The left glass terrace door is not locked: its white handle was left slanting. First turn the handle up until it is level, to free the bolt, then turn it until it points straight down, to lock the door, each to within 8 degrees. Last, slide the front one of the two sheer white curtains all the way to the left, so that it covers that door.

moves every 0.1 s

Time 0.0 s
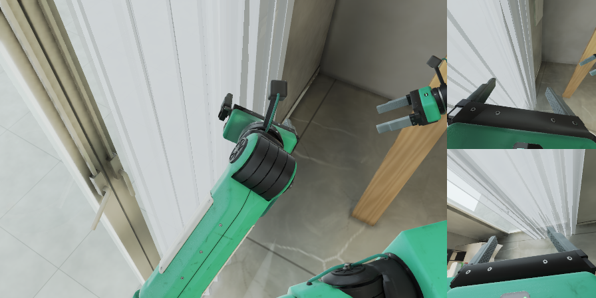C554 R596680401417556508534538586110e700721406 L515633367507547588591533475110e462663264

R501499499 L502499499500500500460
L497506493500500500460
R502499499 L490516485500499501460
L483526479500499502464e489574547
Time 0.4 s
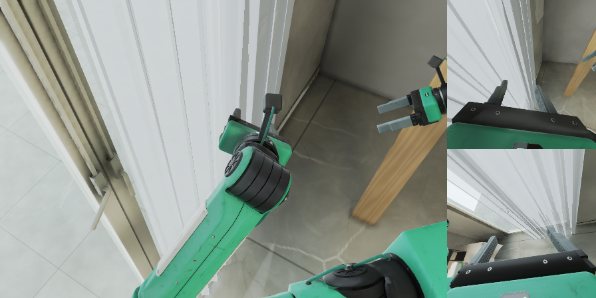C554 R596680401417556508535538586110e700721406 L512638363506547588591534476050e460674270

L478532475500499502500e498581550
L475536472500498502500e508581541
L475537471499497502500e515570522
L475537471499497502500e520560501
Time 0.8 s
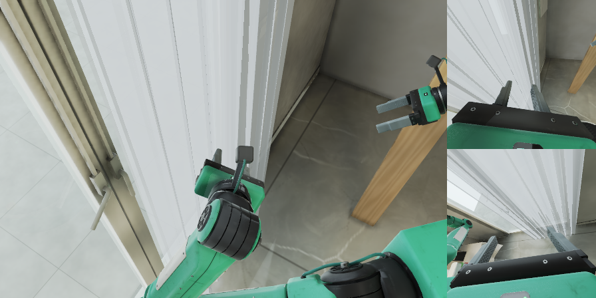C554 R596680401417556508534538586110e700721406 L501654352503547588591536478042e463708288

L473536471499498503500e524556485
L471536473499498503500e527551475
L469536475499498502500e531547468
L468536476499497502500e534542461
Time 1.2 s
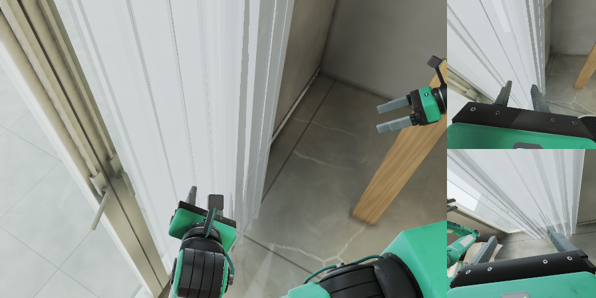C554 R596680401417556508534538586110e700721406 L487670341500547589590539480042e475732279

L467535477499497503500e536534456
L466534478499497503500e537527453
L464532480499498503500e537519451
L462531483499498503500e533511455
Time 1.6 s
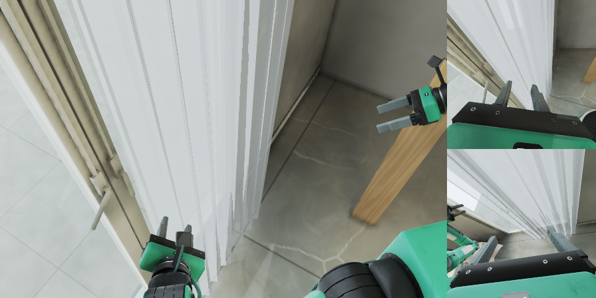C554 R596680401417556508534538586110e700721406 L471685332495547588589542483042e491745259

L460530485500497503500e527511472
L458529488500497503500e520512490
L456528492500497504500
L455525496500497504500
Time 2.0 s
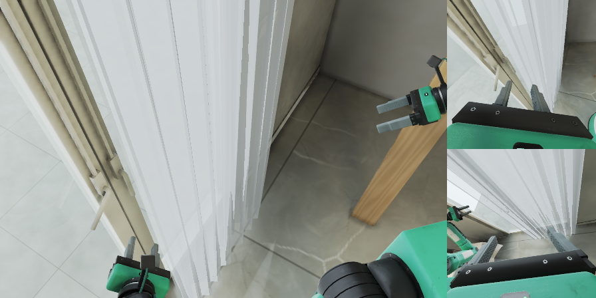C554 R596680401417556508534538586110e700721406 L452698328489547588587547486042e500750251

L454523499500497503500
L454519502500497503500
L454515506500496503500
L458511509500497503500
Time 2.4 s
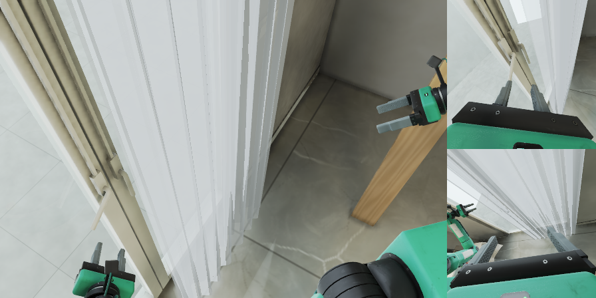C554 R596680401417556508535538586110e700721406 L431707330483546587586550490042e498749253

L465507510500498503500
L478503507500498502500
L492499503
hold
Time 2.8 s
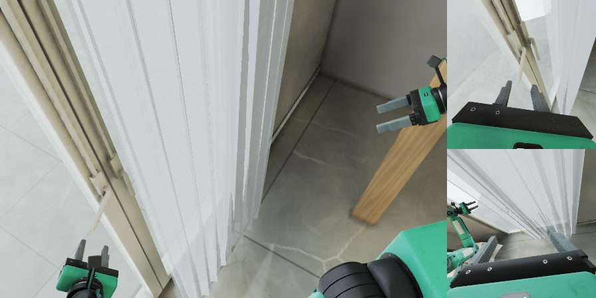C554 R596680401417556508535538586110e700721406 L423709333481546587585552491042e495747255

hold
L501498500
hold
L501498499
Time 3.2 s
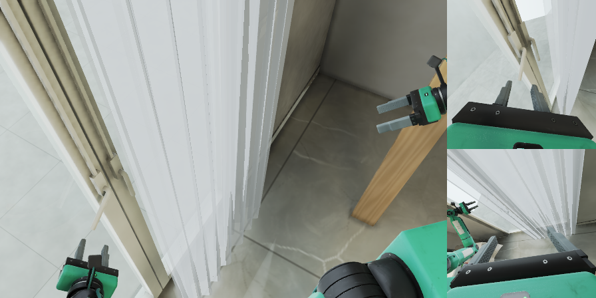C554 R596680401417556508535538586110e700721406 L423709333481546587585552491042e495747255

L502497499
hold
hold
L501499501
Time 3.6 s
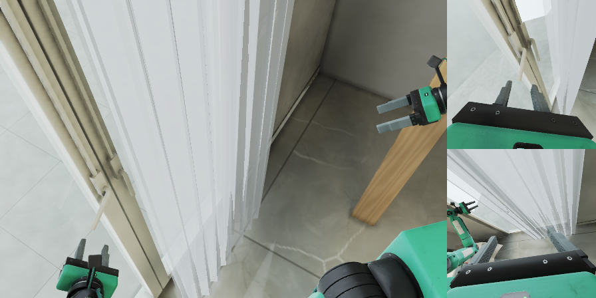C554 R596680401417556508534538586110e700721406 L423709333481546587585552491042e494747255

L500504509
L498510519500500501500
L496514526499500501500
L496515528e496503512
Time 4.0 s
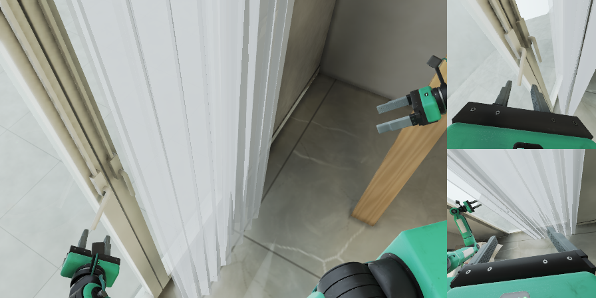C554 R596680401417556508535538586110e700721406 L421714342481547586585553491042e494747257

L496515529
L495514528
L495512524
L497510521
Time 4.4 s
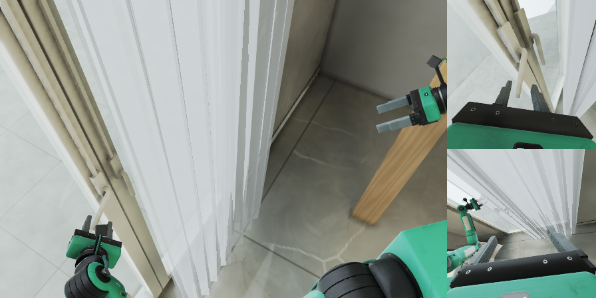C554 R596680401417556508535538586110e700721406 L419721354481547586585552491042e492748262

L498508517500500501500
L498505512
L499502506
L501500501
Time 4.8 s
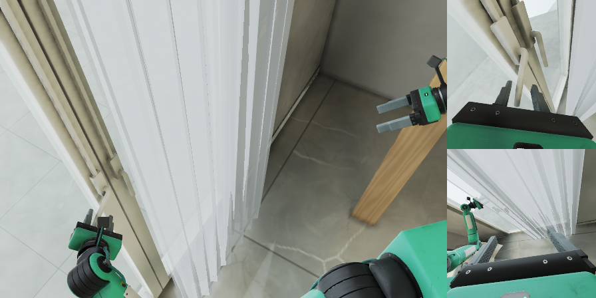C554 R596680401417556508535538586110e700721406 L418723359480547586584553490042e491748265

L502499499500500500500
hold
L501498499
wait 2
L501498498
hold
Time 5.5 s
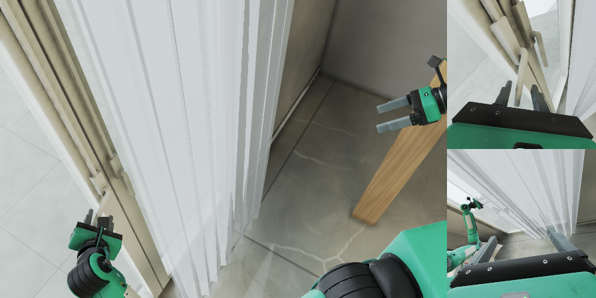C554 R596680401417556508535538586110e700721406 L418723359480547586584553490042e491748265

hold
hold
L502498499500500500460
L502498499500500500460
L501499499500500500466
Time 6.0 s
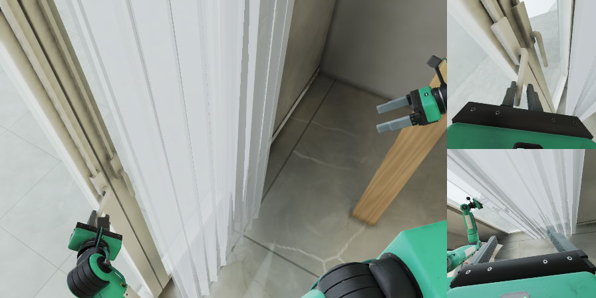C554 R596680401417556508535538586110e700721406 L417723359480546586584553491014e491748265

hold
L504500499
hold
L503497497497503503500
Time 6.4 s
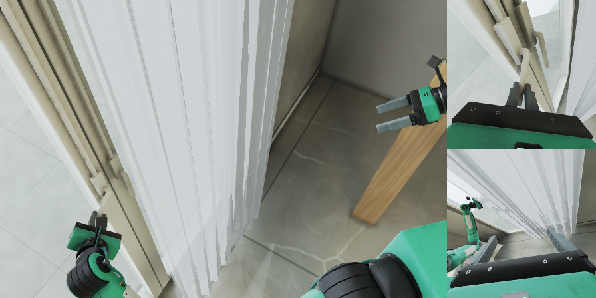C554 R596680401417556508535538586110e700721406 L417723359480546586585553492014e491748265

L502493495493505507500
L501488492490507510500
L500484492488508512500
L501481493487509513500
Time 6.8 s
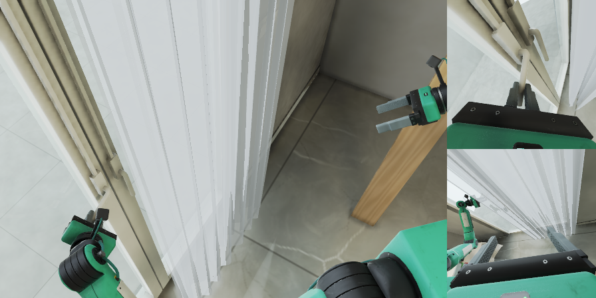C554 R596680401417556508535538586110e700721406 L416718356479558579577560477014e485740262

L502480494488510512500e482476497
L503482496488510511500
L504485497489507509500
L504490498492505506500
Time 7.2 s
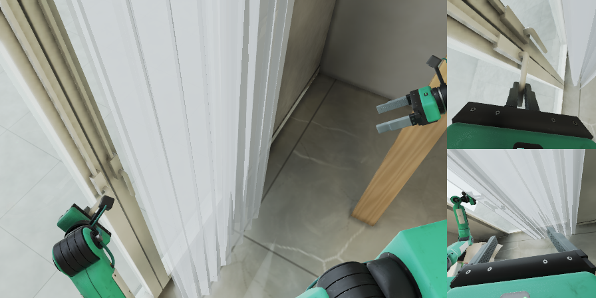C554 R596680401417556508534538586110e700721406 L415712355476568569565564460014e478730260

hold
hold
L504503499505501497500
L505508500511499494500
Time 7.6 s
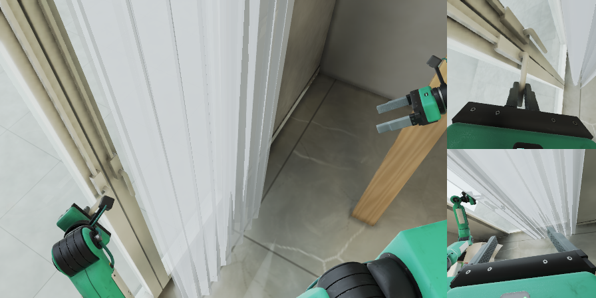C554 R596680401417556508534538586110e700721406 L415713355478565572566564462014e478730260

L505513501514497491500
L506517503513494490500
L507519505512492489500
L508518506512493488500
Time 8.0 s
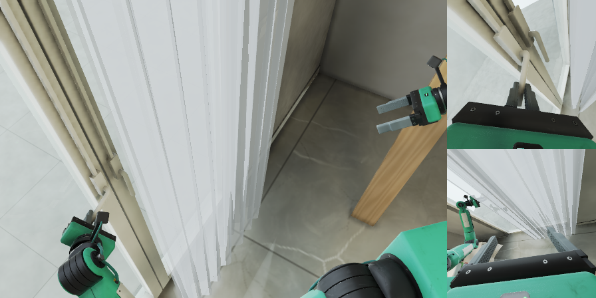C554 R596680401417556508535538586110e700721406 L416719357480552583578560482013e486742262

L509517508511494487500
L509517509510494487500
L510516511510495487500
L511515512510496486500e518520516
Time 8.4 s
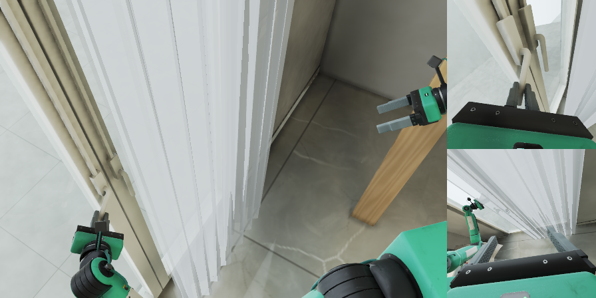C554 R596680401417556508535538586110e700721406 L418725360480538590589545500014e494752267

L512514514509496486500
L513513515509497486500
L514511516509498486500
L514510516508499486500
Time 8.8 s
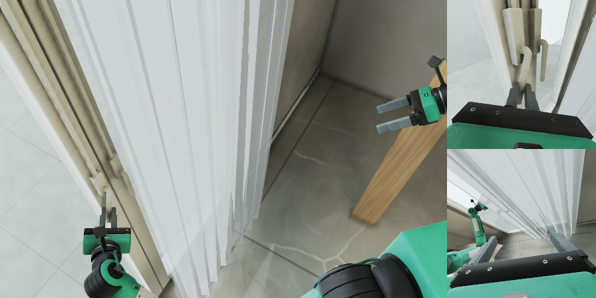C554 R596680401418556508535538586110e700721406 L422728366481526595596523513014e502759274

L515508517508500485500
L515507518508501486500
L514505516507502488500
L513504514505503491500
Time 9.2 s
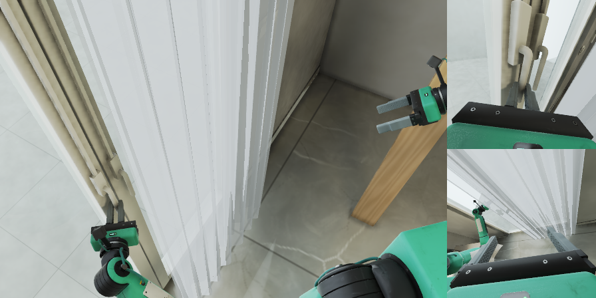C554 R596680401417556508535538586110e700721406 L425729372484515598599500516014e507764281

L510503509502503496500
hold
R502500501
R503500501 Le502502506
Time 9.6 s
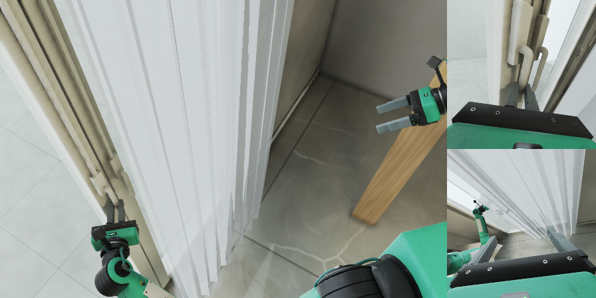C554 R596680400418556508535538586110e700721406 L425729372484515598599500516013e508764282

hold
R502500500
L509503507500503499521
hold
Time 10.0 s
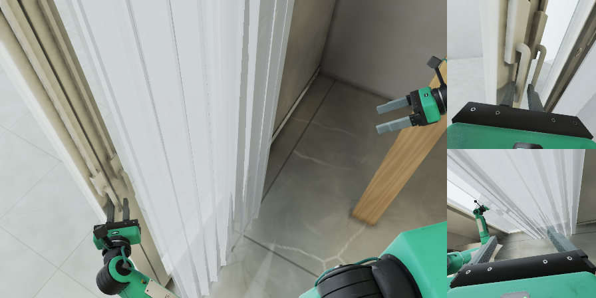C554 R596680401418556509535538586110e701721406 L427730374486515598599499514034e509765283

L504500503500501499500
R501498498
R499498500 L501499494
R498501513502502500500 L504496483
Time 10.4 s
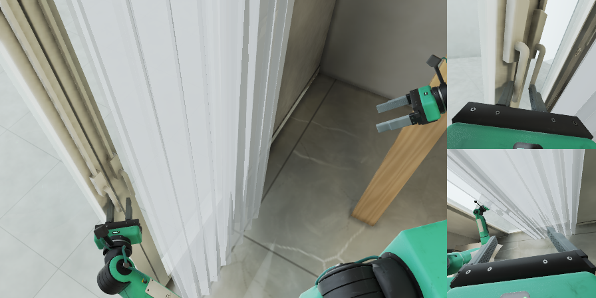C554 R596680402417556509535538586110e700721407 L428730373486515598599498514034e509765283

R497504528503504499500 L508492471499501500500
R497505540504505498500 L512488462497501501500
R496505547505506498500 L517484459496502501500e503497473
R495505550505506498500 L522479460493504501500e499493471
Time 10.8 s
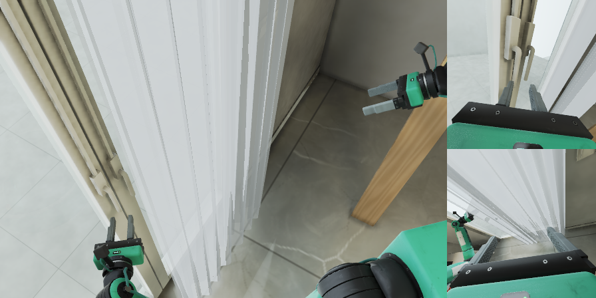C554 R593682420420557518542531585110e701720407 L433725356488520597599500512034e511764272

R495505551505506498500 L526474463490505500500e493488469
R495506552506507497500 L530471468488506500500
R494506552506507497500 L534468474487506501500
R494505551506507498500 L536466481485507501500
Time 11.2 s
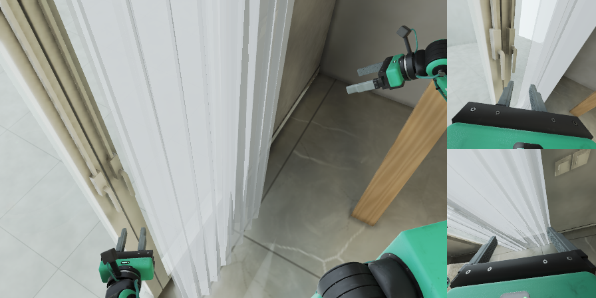C554 R590685444425559530551523583110e698717409 L446712343496538592600502504034e506758259

R495505552506507498500 L537465486484508501500
R495506552505507498500 L538464491485508501500
R495505552505507498500 L539463495485508501500
R495505551506506498500 L539463497484507501500
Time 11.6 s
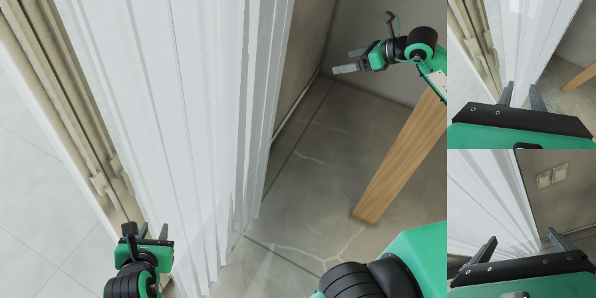C554 R588688467431559541560515579110e694713411 L462697339505559581600503492034e493743251

R495505551506506498500e481493505 L539463499485507501500e461446490
R495505551506507498500 L539463502486507501500e462442493
R495504551506507498500 L539463503486507501500
R495504550506507498500 L538464504487507501500
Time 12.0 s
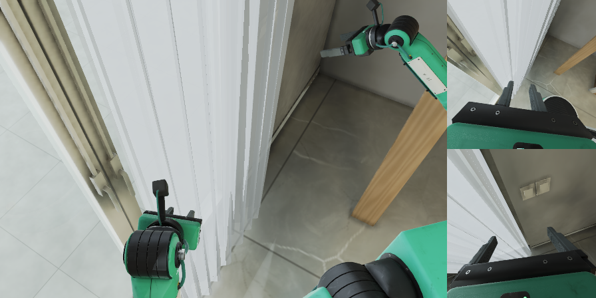C554 R585691490437558552567506574110e685708414 L478682340510575566598503482034e476720250

R495505548505506498500 L536466505488506500500
R497503541505505498500 L532470504490505500500
R498502531504505499500 L526476503493503500500
R499500516 L516486501497502500500
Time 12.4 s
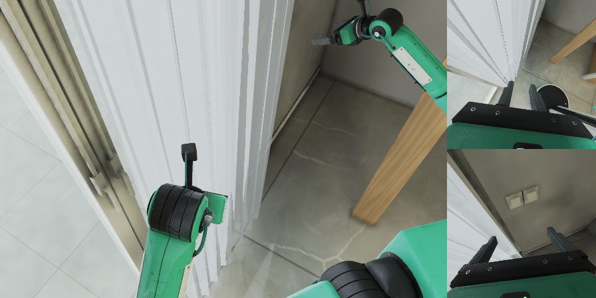C554 R583693506443557560572500569110e677703415 L490671342513583554597500476034e465700258

L506494499499501500500
R501497499
R501498499501500500500
hold
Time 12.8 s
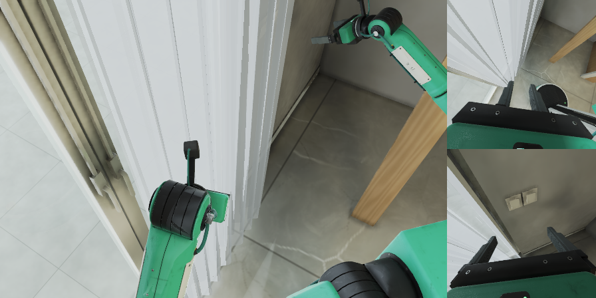C554 R583693507443556560573500569110e676702416 L490670342514583554597500475034e465698259

hold
R502499499 L502500500
R503498498
hold
hold
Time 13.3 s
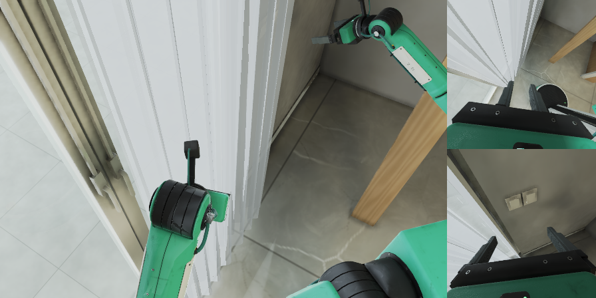C554 R583692506443556560573500569110e677702415 L490670342514583554597500475034e465698259

hold
R494499505 L505493505501498500530
R486499511 L507488511502495501500
R480499513 L508485514502494501500
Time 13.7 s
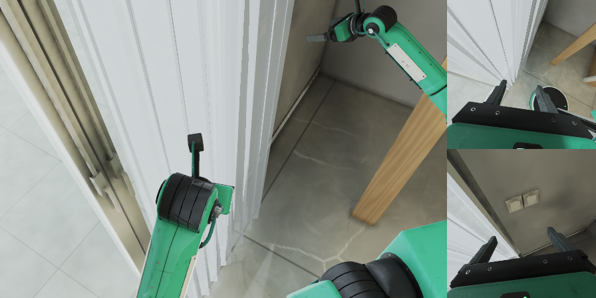C554 R579693510443556560573500569110e672700416 L492667345510582556598501480064e464695261

R478499512 L509484514502494500500
R476498507 L510483515502494500500
R476498501 L510481517503493501500
R481499494 L511480518503492501500
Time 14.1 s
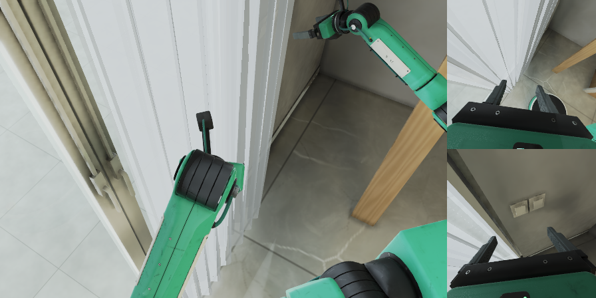C554 R568693512443556560572500569110e661694415 L495660353504580559600502490064e461684265

R486498488 L512479519503492501500
R489498483 L511479519503491501500
R488499480500499500500 L511479519503491501500
R485499474500498500500 L511480519503492501500
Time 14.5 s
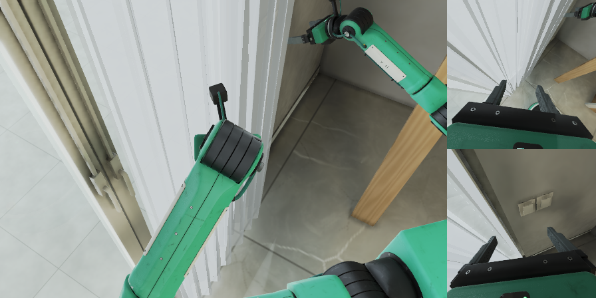C554 R561692505443556560572500569110e659695415 L500651362495578562600504504064e460671272

R481499468500497500500 L511480519503492500500
R477499462500497500500e492513495 L510480519503491500500
R474499457500497500500 L510479518503491501500
R471499455500496501500 L510479518503492501500e504471521
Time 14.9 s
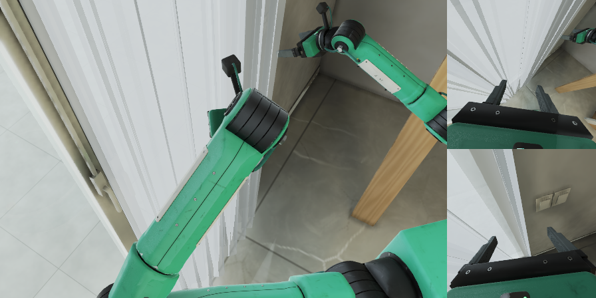C554 R551692489440556557569500573110e657701413 L504643371486576564598504517064e461656279

R471499455500496500500 L511479519504492501500
R471499454500497500500 L511481520504491501500
R471499454500497500500 L510480519503491501500
R471499454500496500500 L510479518503491501500
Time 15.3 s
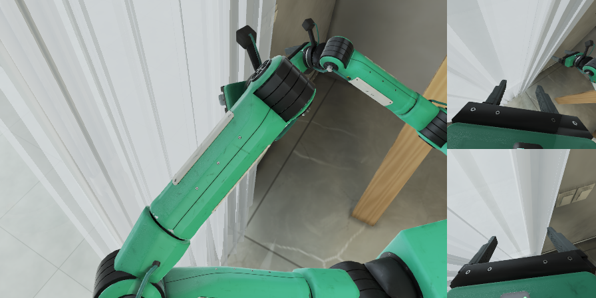C554 R538692469437556554565499576110e652704411 L508634380476573565595504531064e464644288

R471499455500496500500 L510479519503491501500
R471499455500497500500 L511480519503491501500
R471499455500497500500 L511480519503491501500e512476522
R471498455500496500500e482492495 L510480518504491501500
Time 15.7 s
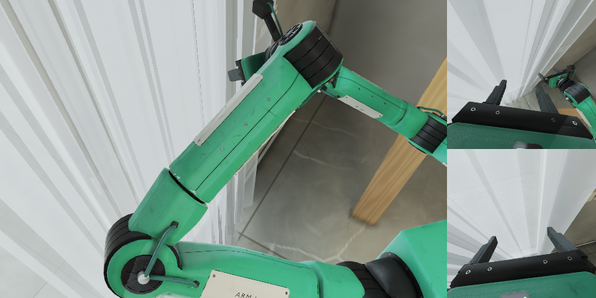C554 R524692450434556551561499579110e644705408 L512625389466570564590503544064e469631296

R470498454499496500500e486481499 L509480519503491501500
R472498455499497501500e485479499 L510480519503491501500
R472498455500497501500e484476498 L511481518503491501500
R474499457500496500500e482481495 L510481517503491501500
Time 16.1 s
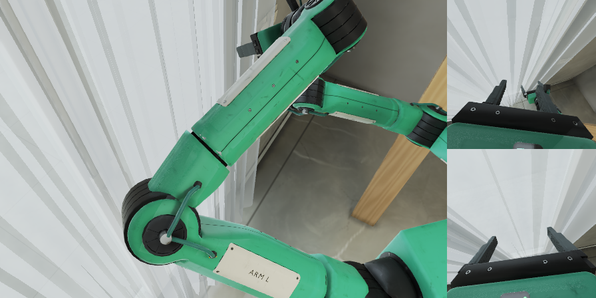C554 R511692431432556548557500582110e637696407 L515617397457567561583502556064e477620305

R477498461500496500500e483480495 L509482517503492501500
R481499467e485482495 L508483515503493501500
R485498473500498500500e487484495 L508485513503493501500
R489498479e490485496 L508486512503493501500
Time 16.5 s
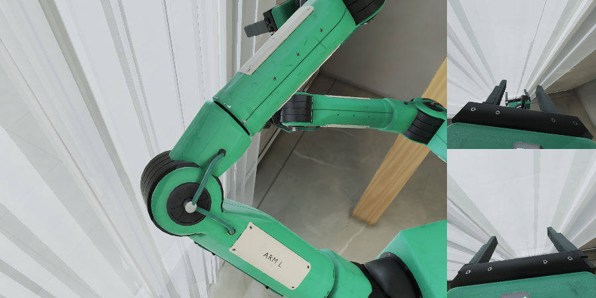C554 R502692418430556545554499584110e631688405 L518611404449564558576501565064e485613312

R493498485499498500500e493490497 L507488510502494501500
R497499492e496496498 L505492506
hold
hold
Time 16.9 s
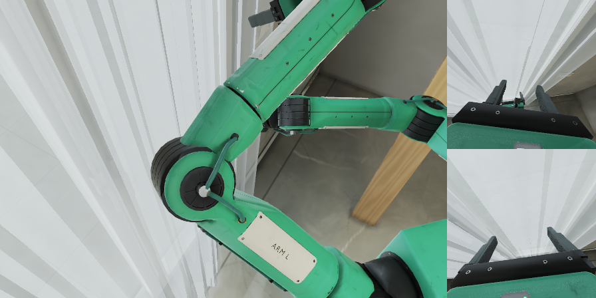C554 R501693415430556544553500585110e629685404 L519608407447563557573500568064e489609315

hold
hold
hold
L503499498
hold
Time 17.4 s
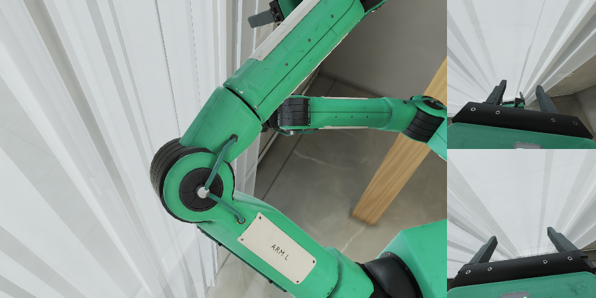C554 R501693415430556544553500585110e629685404 L519608407447563557573500568064e489609315

hold
hold
R509498504 L494499504
R518498510 L486499510
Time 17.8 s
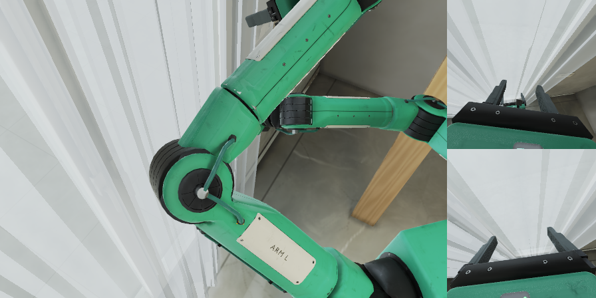C554 R503692416430556544553500585110e630685405 L517608408447563557573500568064e488610315

R522499514 L481499514
R524500515 L479498513
R526499515 L476499507
R528498515 L476499501e490512498
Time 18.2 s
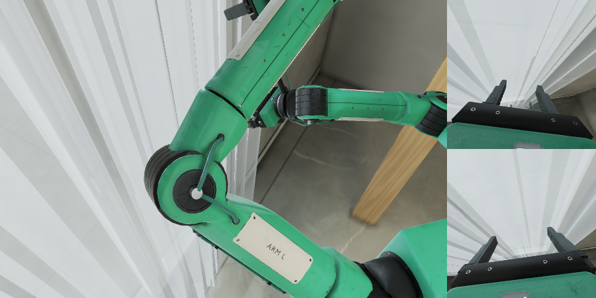C554 R513693423430556544553500585110e640687410 L507608413447563557573501568064e486612315

R529498514 L481498493501500500500e489511496
R531499514 L486498488e490509492
R532499514 L489498483
R532499513 L489499479
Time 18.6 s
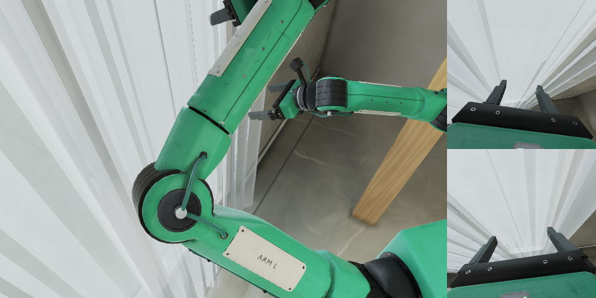C554 R527692430430556544553500585110e653689414 L500608408447563557573500568064e481616310

R532499512 L485499473500499500500
R532499511 L481499466
R531498510 L477499460500499500500e488511467
R532499509 L475499456500499500500e489511461
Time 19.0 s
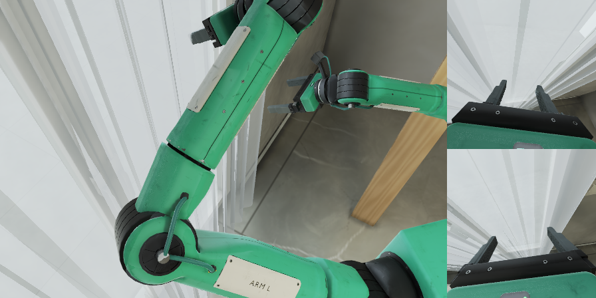C554 R540692435430556544553500585110e666691417 L490608393446563557572500569064e476621298

R533500509 L474498453e489515462
R533499509 L474498454499498500500e490517464
R532499508 L475499457e492518469
R532499507 L478499460e493518472
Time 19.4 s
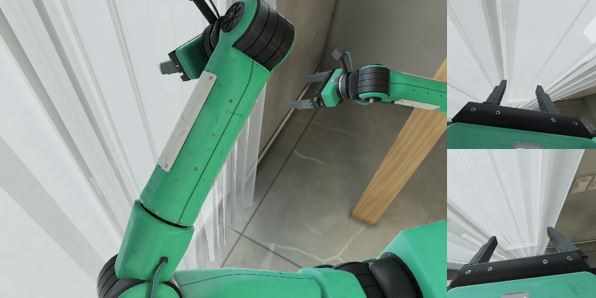C554 R554692439430556544553500585110e680692417 L478608374446563556571500570064e471629282

R529499505 L481499466e495515476
R526499504 L485499472500499500500e497512480
R524500504 L489499479e500507485
R521500503 L493499485
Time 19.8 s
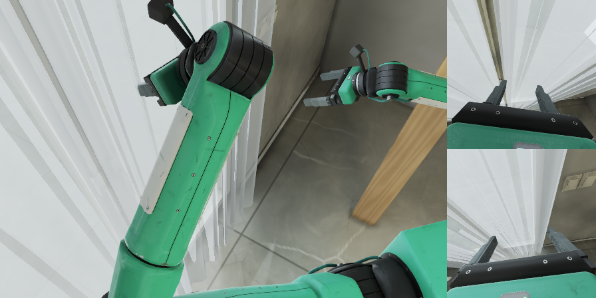C554 R565692441430556544553500585110e691693417 L472608363446563555571500570064e469635272

R513499501 L497498492
R505499500
hold
hold
L499499494
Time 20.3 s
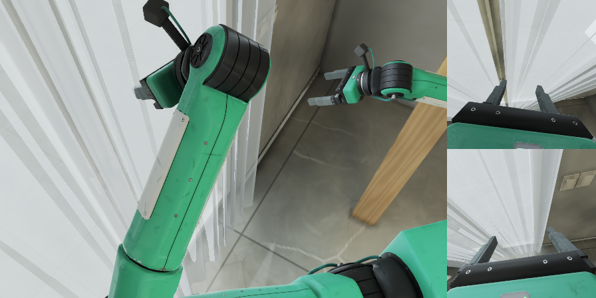C554 R567692441430556544553500585110e694693416 L471608362445563555571500571064e469636271

L497499490e500502494
R501498498501500500500 L498499492
L499499493
R500498497
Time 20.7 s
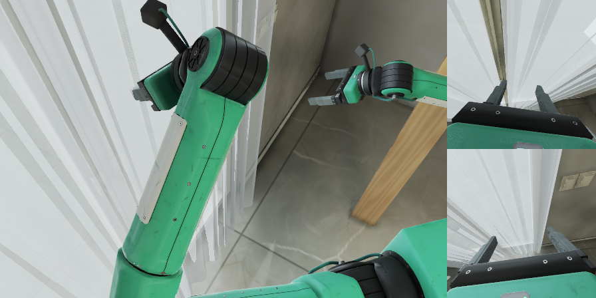C554 R568693442430556544553500585110e694693416 L470608361446563556571500570063e469637269

L499499494
L501499495
L511499500
L524499504
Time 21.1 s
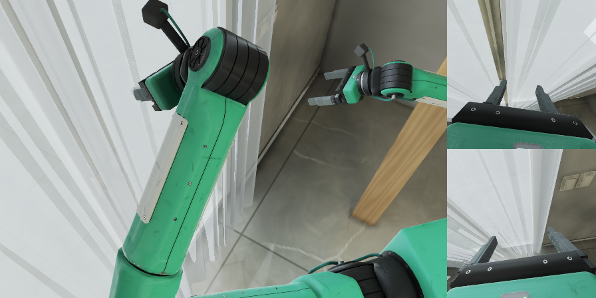C554 R567692441430556544553500585110e694693416 L471608361446563555571500570064e469636269

L538498504e516472497
R503500501 L547498502e522467489
L549498495e522471488
L546499490e522474486
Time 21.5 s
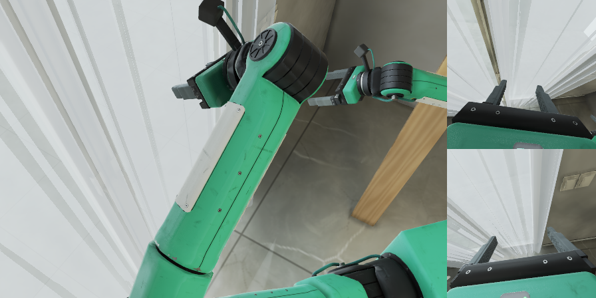C554 R567692441430556544553500585110e694693416 L489608361445563555571500571064e477624265

L537500487500500500500e519480488
L528500487
L516500492
R501499500
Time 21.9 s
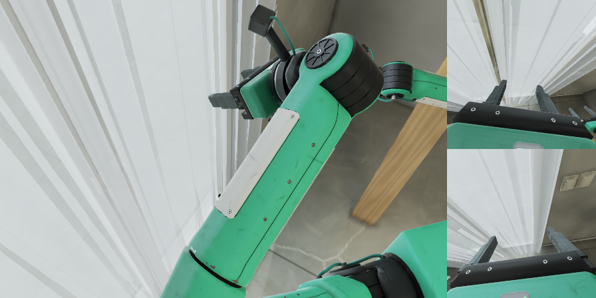C554 R567692441430556544553500585110e694693416 L502608357445563555571500571064e483618261

hold
R502499499
hold
hold
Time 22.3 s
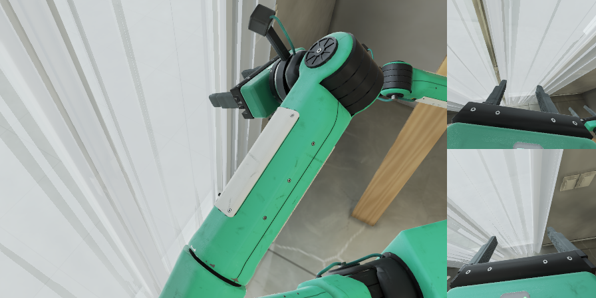C554 R567692441430556544553500585110e694693416 L501608357445563555571500571064e483618261

hold
hold
hold
hold
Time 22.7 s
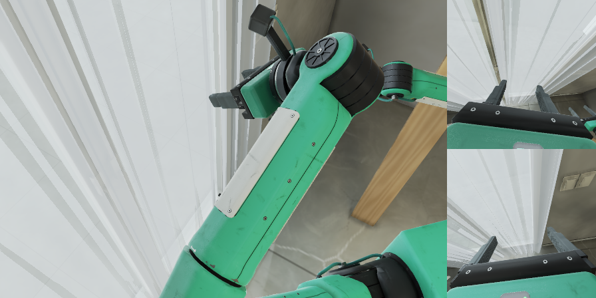C554 R567692441430556544553500585110e694693416 L501608357445563555571500571064e483618261

hold
hold
hold
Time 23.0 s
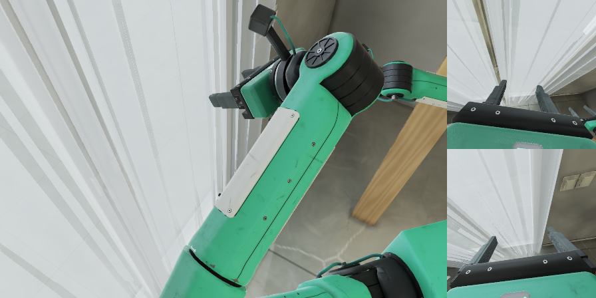C554 R567692441430556544553500585110e694693416 L501608357445563555571500571064e483618261

L502499499
done
